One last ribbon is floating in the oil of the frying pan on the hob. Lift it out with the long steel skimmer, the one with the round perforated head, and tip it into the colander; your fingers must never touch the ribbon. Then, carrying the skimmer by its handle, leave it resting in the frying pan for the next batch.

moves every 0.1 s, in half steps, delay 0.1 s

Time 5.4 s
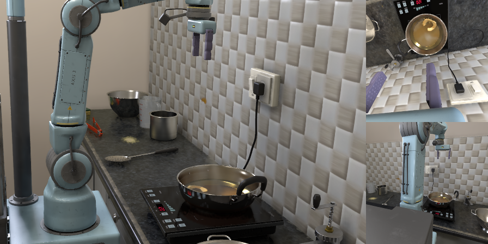C515 R509542578500600500465500594072e434518565

hold
B500505500
B500518500
B500533500
B500541500
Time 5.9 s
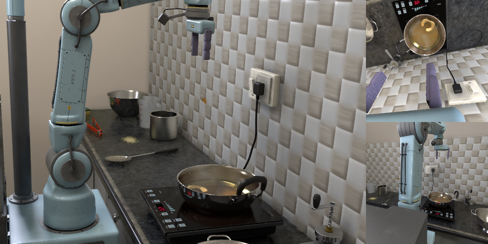C515 R507542584500600500465500594072e431518572

B500539500
B500528500
B500511500
hold
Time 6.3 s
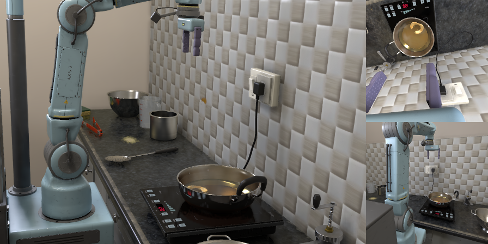C515 R503542596500600500465500594072e427518584

hold
hold
hold
hold
R500504506500504500466
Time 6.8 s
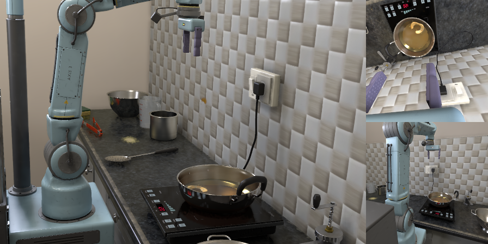C515 R503542596500600500465500594072e427518583

R500512514500510500500
R497522526498516498500
R497528538496524498500
R495536548496530498500
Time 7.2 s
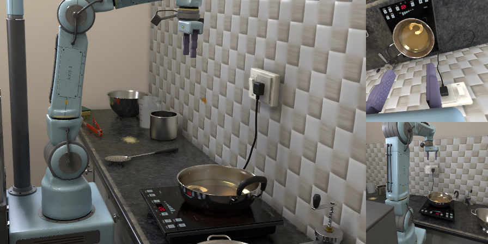C515 R502546601501600499477501597038e426518583

R497542554498534500500
R495542556498536498500
R497542554496536498500
R495542556496536498500
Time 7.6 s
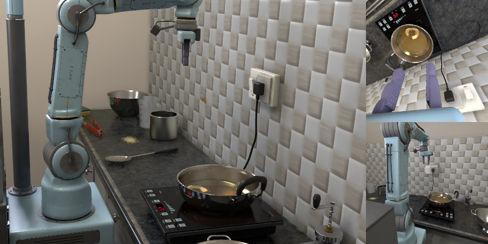C515 R502554611502600497500503600038e427518585

R495542554496536498500
R491542554498536498500
R491542554498536498500
R491544554496536498500
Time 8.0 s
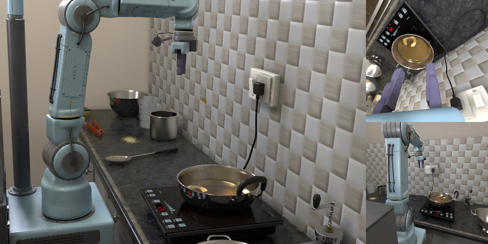C515 R500563623502600494526506596038e429518588

R491544552496536498500
R489544552498536498500
R489544554498536498500
R491542554496536498500
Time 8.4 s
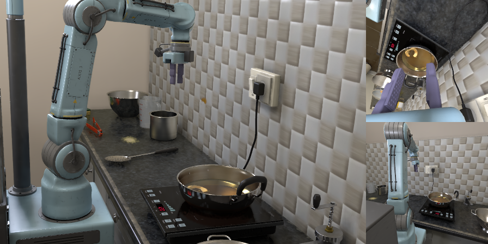C515 R498573635501600491552507585038e433519592

R489542554496536498500
R489544554498536498500
R489544552498536498500
R489544554496536498500
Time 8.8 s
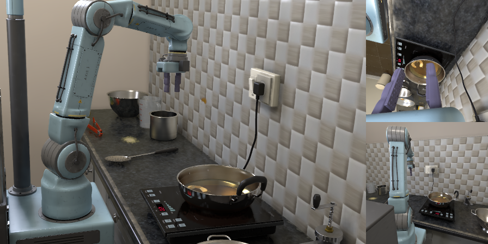C515 R495584648499599488575509565038e438521599

R489544554496536498500
R489542554498536498500
R491542552498536498500
R489544554498536498500
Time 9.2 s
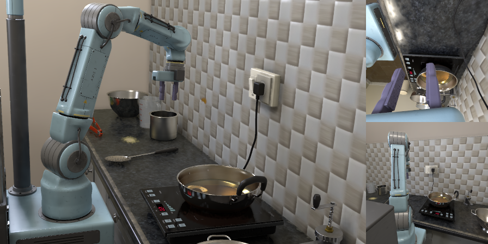C515 R493592659497599486589509545038e443524608

R489544554498536498500
R489544554496536498500
R491542554496536498500
R489544554498536498500
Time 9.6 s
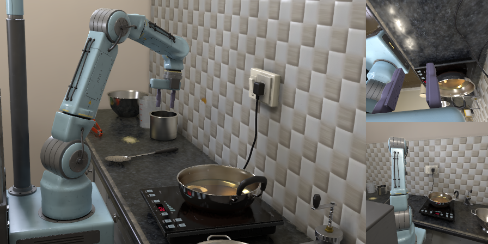C515 R491603672494599484598508515038e447529618

R489544554498536498500
R489544554498536498500
R489544554498536498500
R489544552498536498500
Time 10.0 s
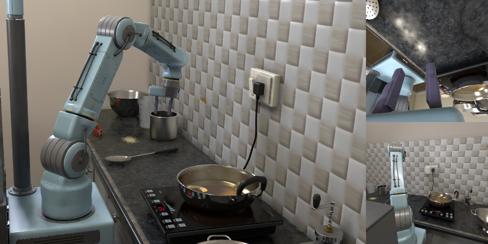C515 R488611682492598484599507492038e450534628

R489544556496536498500
R489544556496534498500
R489544554498534498500
R489544554498536498500
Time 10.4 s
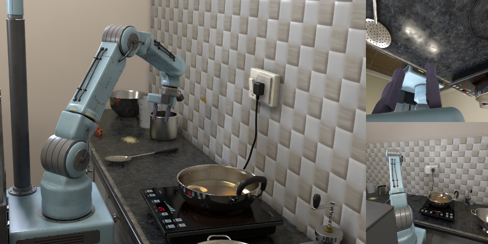C515 R486621694488598484593505465038e451542640

R491542552498536498500
R489542554498534498500
R489544556498536498500
R489546556496536498500
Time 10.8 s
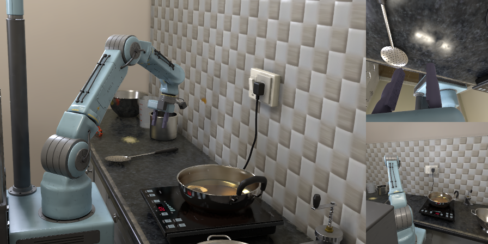C515 R483632708485598486578503438038e451552650

R489546552496534498500e485550552
R491548548498530498500e475552553
R491552544500522498500e473554551
R493560538500516498500e475558549
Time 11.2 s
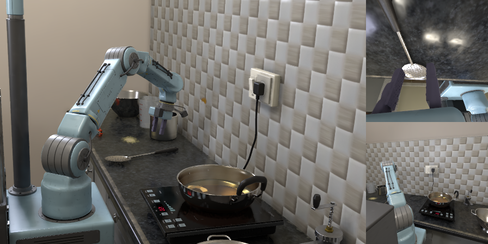C515 R481641717483598487564501423038e447564662

R495562532500508498500e477558546
R495560526e481554538
R498554520e487546530
R498540512e490536522
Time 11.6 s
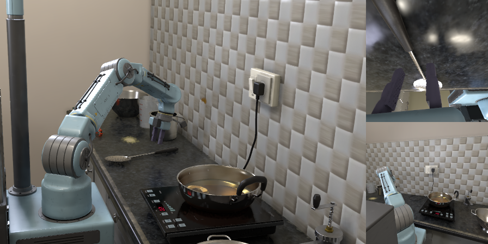C515 R480655724483598488559500420038e443575670

R500524508e492522512
R498510504e496510506
hold
hold
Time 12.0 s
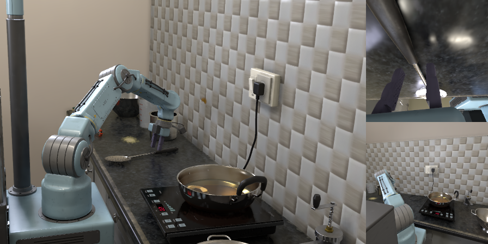C515 R480658726483598488560500420038e442578672

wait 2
R498502500
R496506502
R494508504500502500500e492510508
R496508506e490512508
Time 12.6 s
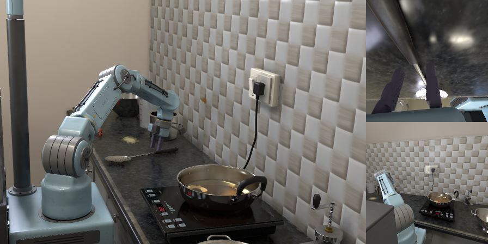C515 R479659726483598488559500419038e441579672

R494508506e492512508
R494508506e490510506
R494508504e492510508
R498510502e492510506
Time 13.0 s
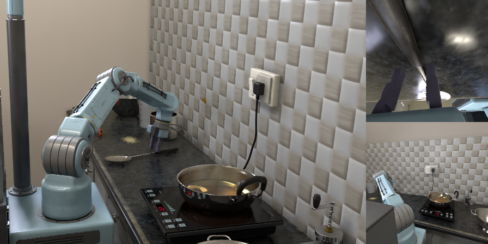C515 R478661727483598488559500419038e439581674

R500512500e496510506
R500512500e492514508
R500510500
R498510500
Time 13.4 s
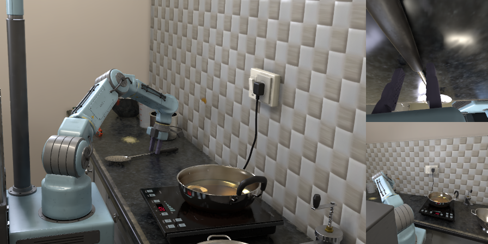C515 R478664727483598488559500419038e438584675

R500510500
R500510500
R500500500
hold
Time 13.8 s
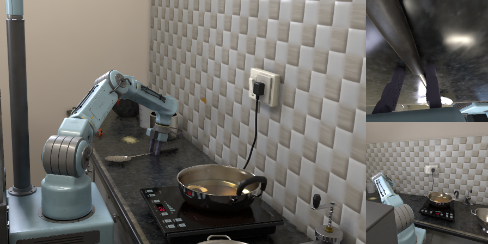C515 R478665727483598488559500419038e438584675

hold
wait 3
R502500500500500500462
hold
hold
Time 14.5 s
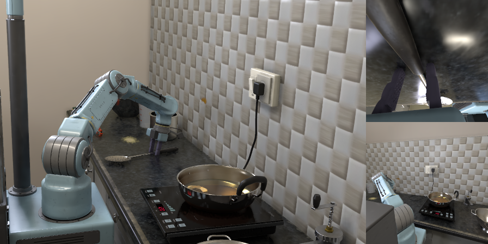C515 R478665727483598488559500419023e438584675

hold
hold
hold
hold
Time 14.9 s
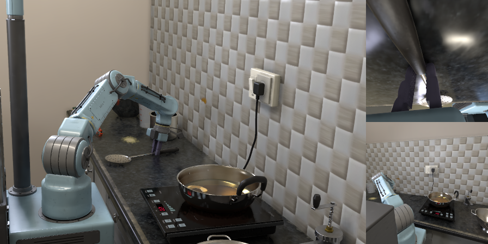C515 R478665727483598488559500419017e438584675

hold
R500492498
R500482498
R504466496500498500500
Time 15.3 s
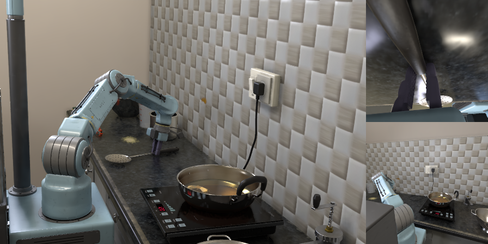C515 R478662727483598488559500419017e438583675

R510452490500496500500
R519440476500494500500
R527436463500490498500
R537436453502486498500
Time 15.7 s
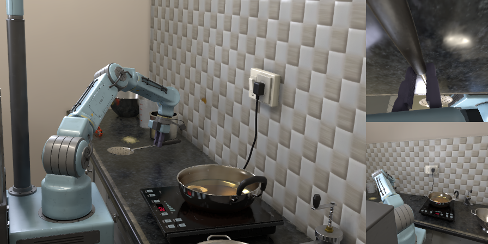C515 R483649721485598488564500423017e438575671

R541438445502484498500
R545434439502482496500
R545434439502482496500
R545436441502482496500
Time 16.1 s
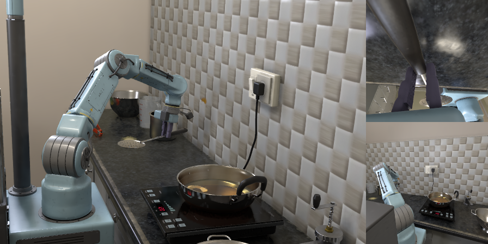C515 R493635708490599488574500433017e440562663

R545438441502482496500
R543438439502482496500
R543438439502482496500
R543440437502482496500
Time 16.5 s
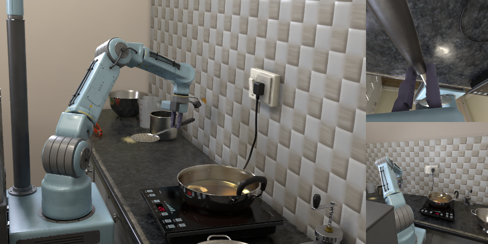C515 R502622695495599490583498444017e443551653

R545444435504482496500
R545452433506482496500
R545458431508482496500
R548462429510480494500
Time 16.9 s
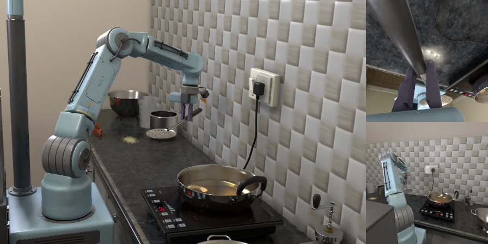C515 R512612680500600495590498456017e445542642

R548466425512480494500
R548468423514480494500
R548468423512480494500
R546470425512482492500
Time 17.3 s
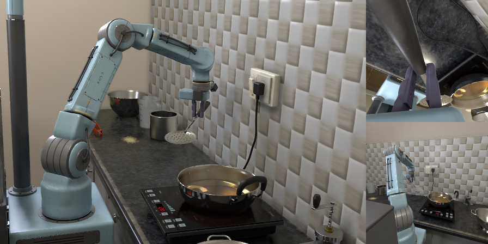C515 R523605663505600505595497470017e449534629

R546474425512484488500
R546480423512488480500
R544486425513492474500
R542490427511496470500
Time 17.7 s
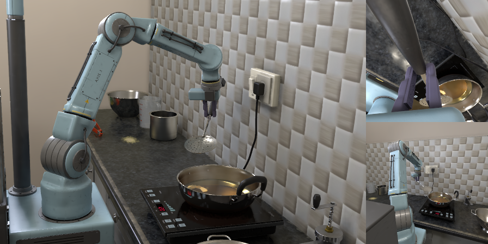C515 R531601649517597514597486478017e449529617

R540492427511498470500
R535494433511498470500
R531494443511498474500
R521496460506498482500
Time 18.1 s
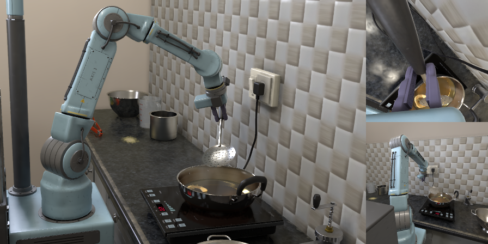C515 R540600633539589523591467477017e446525606

R513498474504500490500
R506498488502500494500
hold
hold
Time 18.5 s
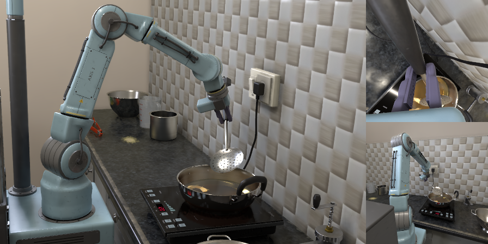C515 R541600631542587525590463477017e446524604

R500508500504502498500
R500516498508502496500
R500526494512504492500
R498534492516506490500
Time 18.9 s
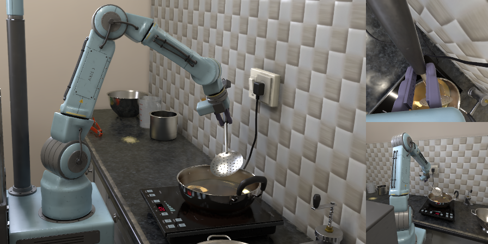C515 R541604630546583530588461472017e447524602

R498538492514506490500
R498536494510506492500
R496532496
R492528496500500500500
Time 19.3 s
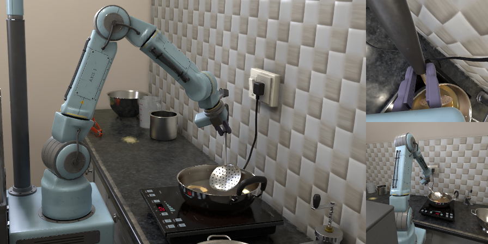C515 R541612629551579533585459467017e449524599

R484520498498498502500
R478512500496498502500
R474508497496500502500
R474506497496500504500
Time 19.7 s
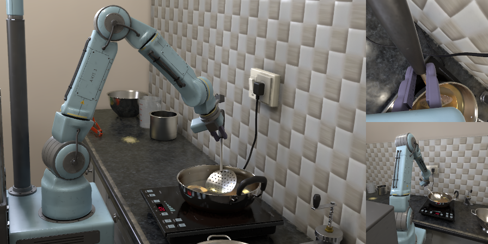C515 R536615629549581532586460469017e448524599

R472506495496498504500
R472506497496498502500
R472508495496498502500
R472508495496498504500
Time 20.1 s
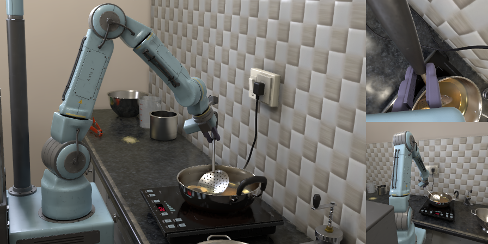C515 R531616628548583530587461471017e445523598

R476508493496496506500
R480512490494494508500
R484516486492494512500
R488516482492492516500
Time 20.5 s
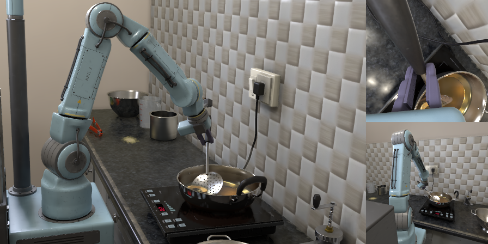C515 R526618626541587528590465476017e444522598

R492518482492490516500
R494518480492492516500
R496518480492492516500
R500518478492492514500
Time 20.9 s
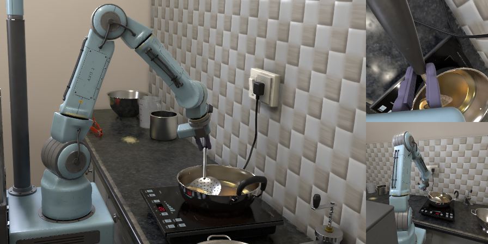C515 R525622622529592525595475484017e448524600

R504516478492492514500
R506516480492494514500
R510514480492496512500
R510514480492496512500
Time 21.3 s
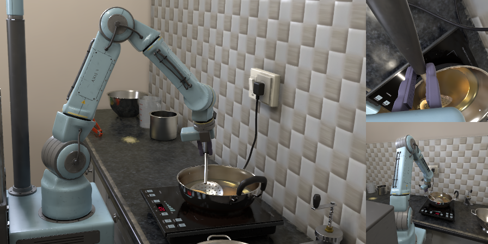C515 R526626617518596520598483490017e453526603

R508510484492496510500
R504508486490496508500
R498504492488498506500
R494504496486498506500
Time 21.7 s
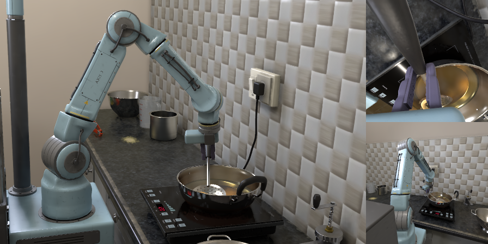C515 R527628614512598514599489493017e457528605

R492502498484498506500
R492500498482498506500
R494496502478498508500
R498490506478498508500
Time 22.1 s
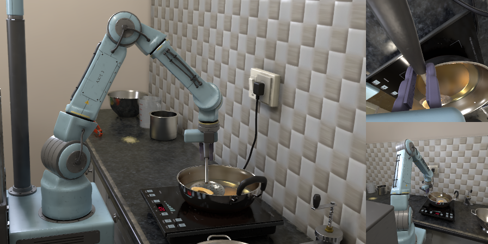C515 R526628614506600498600494497017e456530611

R502476506482500506500
R504460504486500504500
R504450504490500504500
R504446504492500502500
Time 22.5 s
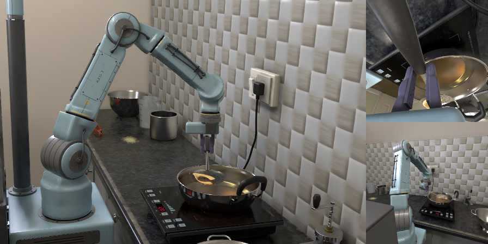C515 R526619615503599488600497497017e454530614

R504448504494500502500
R504450504494500502500
R504462504
R502476502498500500500
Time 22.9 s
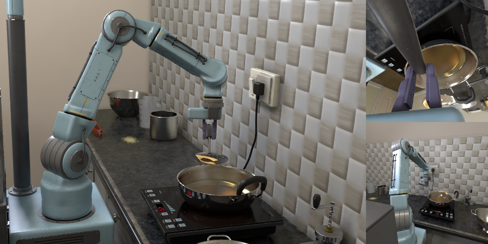C515 R527610616502599485600497497017e451528613

R500488500
hold
hold
hold
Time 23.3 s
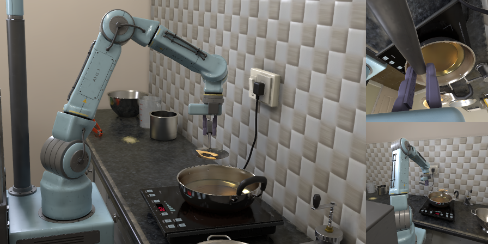C515 R527608616502599485600497497017e451528613

R498500490500498500500
R497500476500494500500
R491500452500492500500
R487500432498490502500
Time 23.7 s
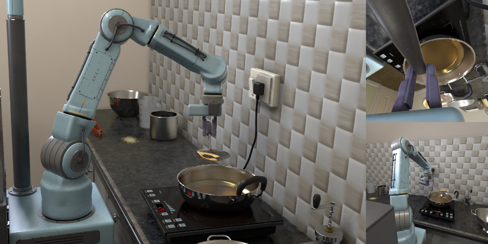C515 R526609608503599485600497502017e450527610

R486500416498486502500
R484500406500486500500
R482500402500486500500
R482498402500484500500
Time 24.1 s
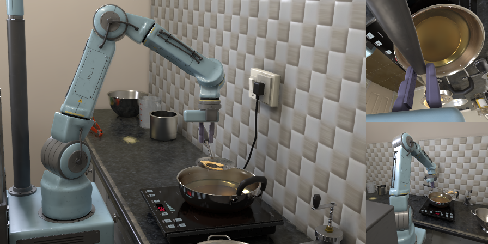C515 R523609590504599485599497512017e447524600

R482500400500484500500
R482500398500484500500
R482500398500484502500
R482500398498486500500
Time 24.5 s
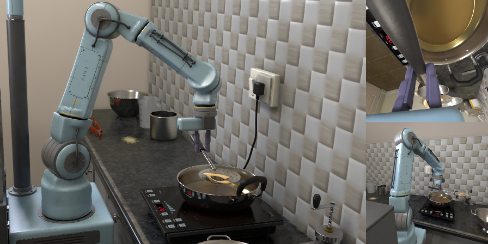C515 R519609568506599487597498524017e445522591

R482500398498486500500
R484500396500484500500
R486500396500484500500
R484502398500486500500
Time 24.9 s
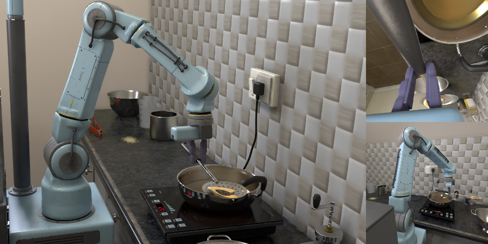C515 R515609545508599487593497535017e447522585

R486506410504488502500
R492512426508490504500
R497520442514494506500
R499526454518498508500
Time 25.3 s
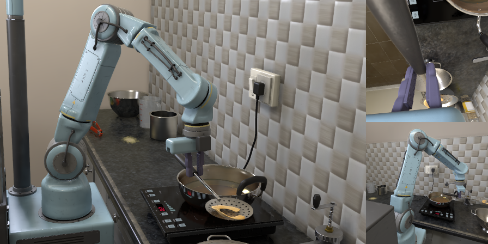C515 R513612529505600495591497542017e455525579

R503530462520500510500
R503532466522500510500
R505530472522500510500
R505528476522500510500
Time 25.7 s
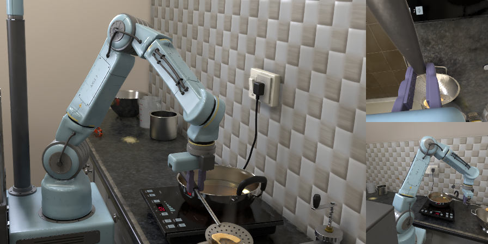C515 R514619521497599511591498542017e468531571

R504524482520500508500
R504520488518500508500
R504510488520502510500
R506500486524500511500
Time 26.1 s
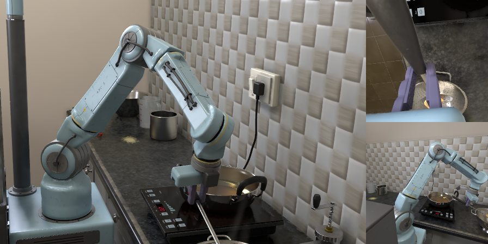C515 R515623518489595528591498541017e476537562

R506486482528500513500
R510474480530500515500
R513466476532500515500
R511462476532500515500
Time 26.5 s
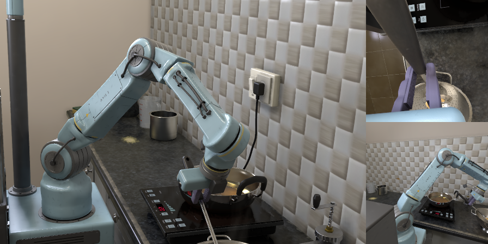C515 R517618514480587546591499541017e481545550

R511458476530500515500
R510456480528500513500
R508450488522502510500
R504452494516502506500
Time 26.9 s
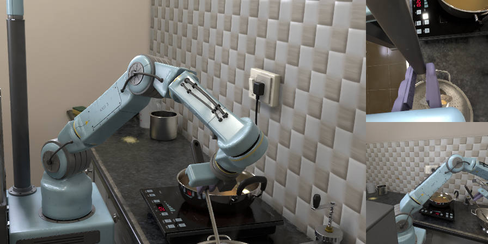C515 R519607509472573563591500541017e481552537

R502454500510500504500
R500460500506500502500e473498469
R500470502504500500500e475496473
R498480500
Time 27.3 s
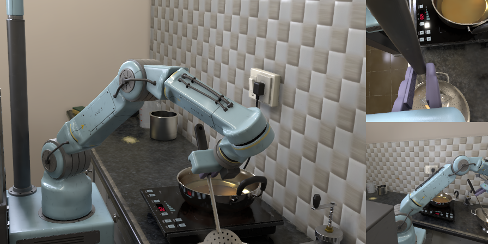C515 R519599509471569566591499541017e476552531

R500490502
hold
R500500500502500502500
hold
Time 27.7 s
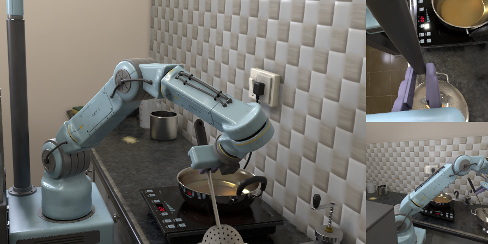C515 R519598509471569567591499541017e475552530

hold
R500492510496500498500e494488510
R498482520494500496500e488474522
R495464536488500494500e483456546
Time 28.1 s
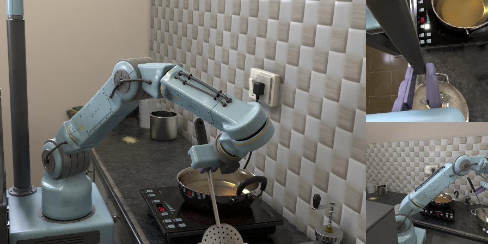C515 R519596512472571564591499541017e473550532

R493454548484502494500
R493446566480502492500
R492450576478500490500
R494460584476500489500
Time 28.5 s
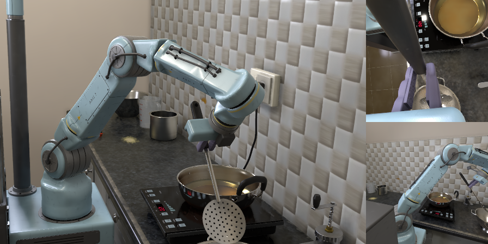C515 R517585527478582553591498540017e467537548

R494470592476500489500
R496480598478500490500
R498488598480500490500
R498496602482500492500
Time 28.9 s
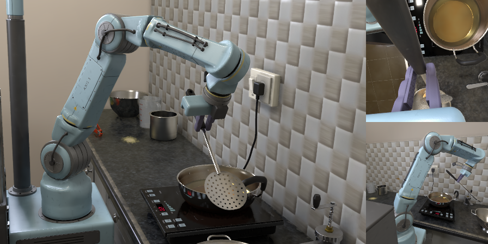C515 R516582548485591539591498540017e455526567

R498502602484500494500
R500508604488500496500
R500514608490498496500
R500516606492498496500
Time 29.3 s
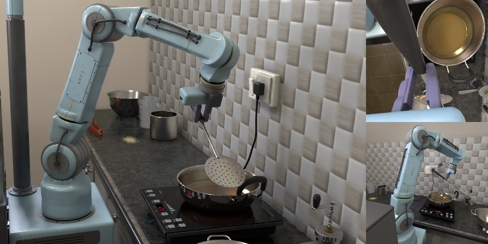C515 R516584569488594531591498541017e446522577

R500516604492500496500
R500516604492500496500
R498518606492500496500
R500520600492500496500
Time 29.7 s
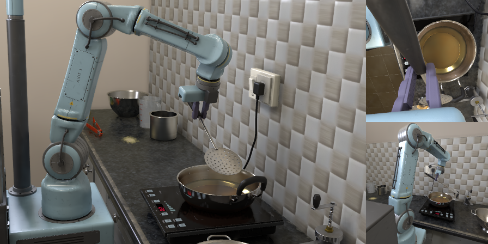C515 R516588594491597525591498541017e441520582

R502524592492500496500
R502540576494500498500
R505554554496500498500
R507570534496500498500
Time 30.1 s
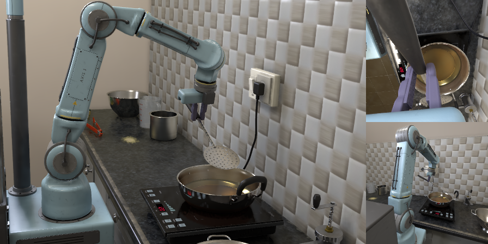C515 R516596608493598521591498541017e444521586

R508580520
R508586512498500498500
R510582508498500498500
R508576508
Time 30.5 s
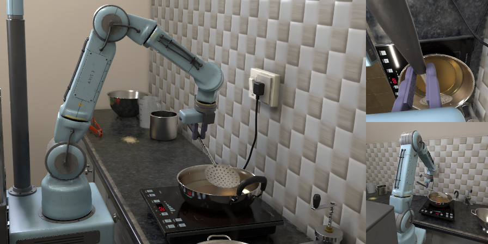C515 R519617612494598519591497541017e452524589

R506566506498500500500
R502548504
R500536502
R500522500
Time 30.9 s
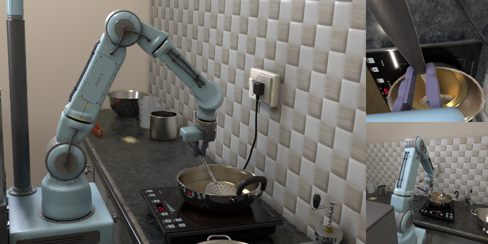C515 R519626613494598518591498541017e459527591

R500512498
R500506498
R500502500
hold
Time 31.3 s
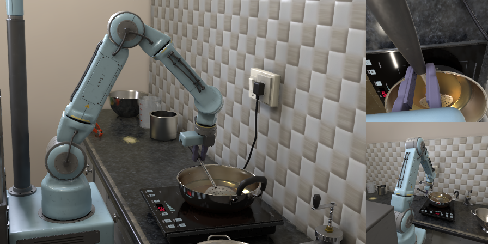C515 R519628613494598518591498541017e460527591

hold
hold
R500502500
R500506500
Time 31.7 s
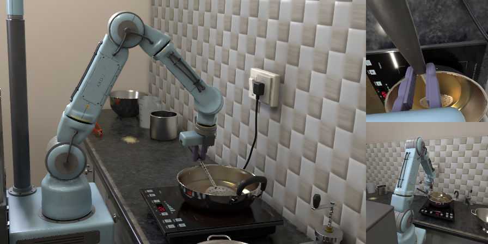C515 R519628613495598518591497541017e460527591

R500508500e506502494
R500508500
R500508498
R500508500
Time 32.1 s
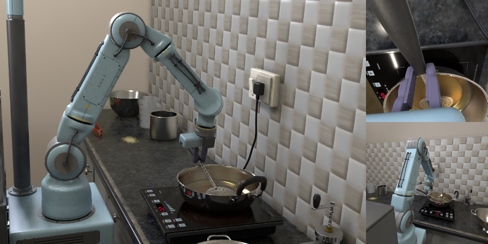C515 R519630613495598518591497541017e461528590

R500500500
hold
hold
hold
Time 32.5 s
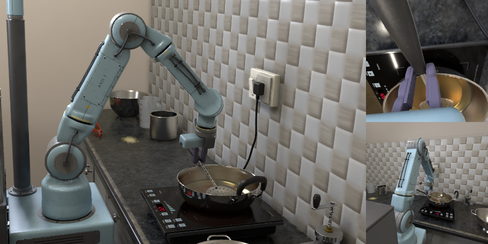C515 R519630613494598518591497541017e461528590

hold
hold
R500498500500500500515
hold
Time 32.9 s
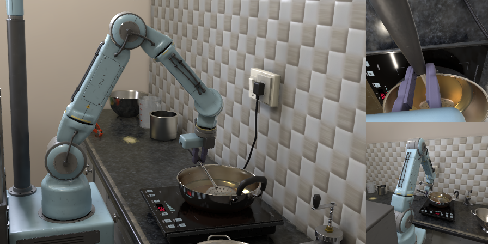C515 R519630613494598518591498541019e461528590

hold
hold
hold
hold
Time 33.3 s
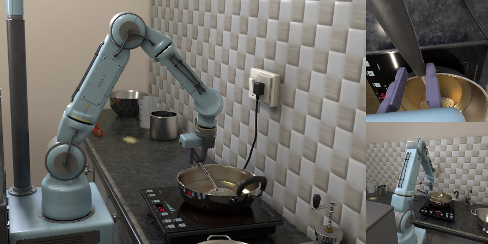C515 R519630613494598518591497541032e461528590

R502494500
R504484500
R506468496
R506450492500500500514
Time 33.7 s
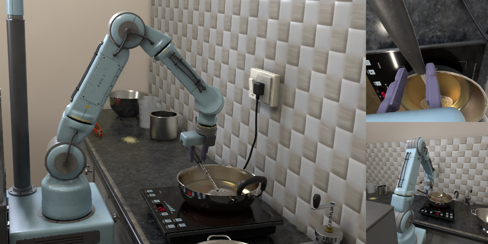C515 R520626613494598518591497541032e459527590

R504430490
R504414492500500500525
R502414496
R500420498500500500517
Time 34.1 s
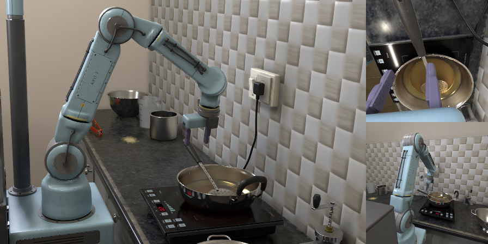C515 R521609611494598518591498541061e452524588

R500438500
R500458500
R502480502
R500494500
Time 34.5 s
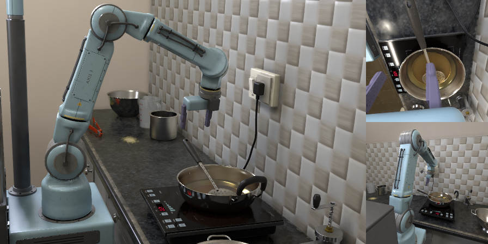C515 R521599611495598518591497541072e448522587

hold
hold
hold
hold
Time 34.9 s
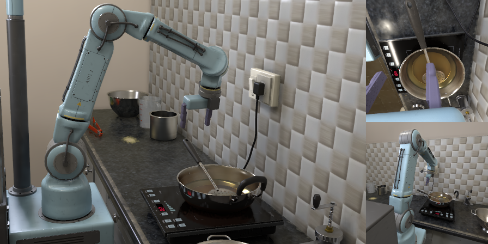C515 R521599611494598518591497541072e448522587

hold
hold
hold
hold
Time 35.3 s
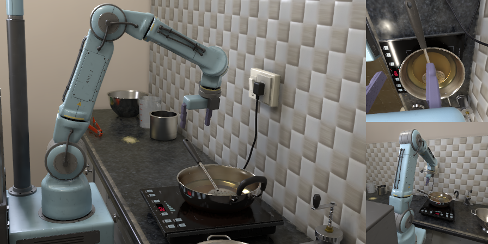C515 R521599611494598518591497541072e448522587

hold
hold
hold
hold
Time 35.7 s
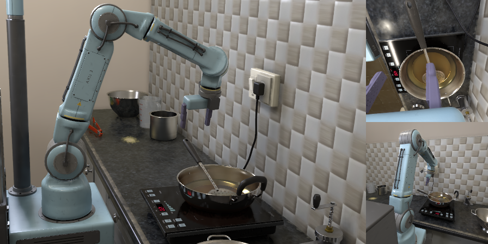C515 R521599611494598518591497541072e448522587

hold
hold
hold
hold
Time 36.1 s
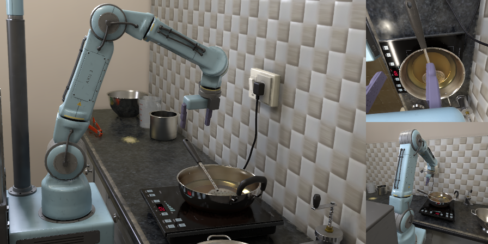C515 R521599611494598518591497541072e448522587

done
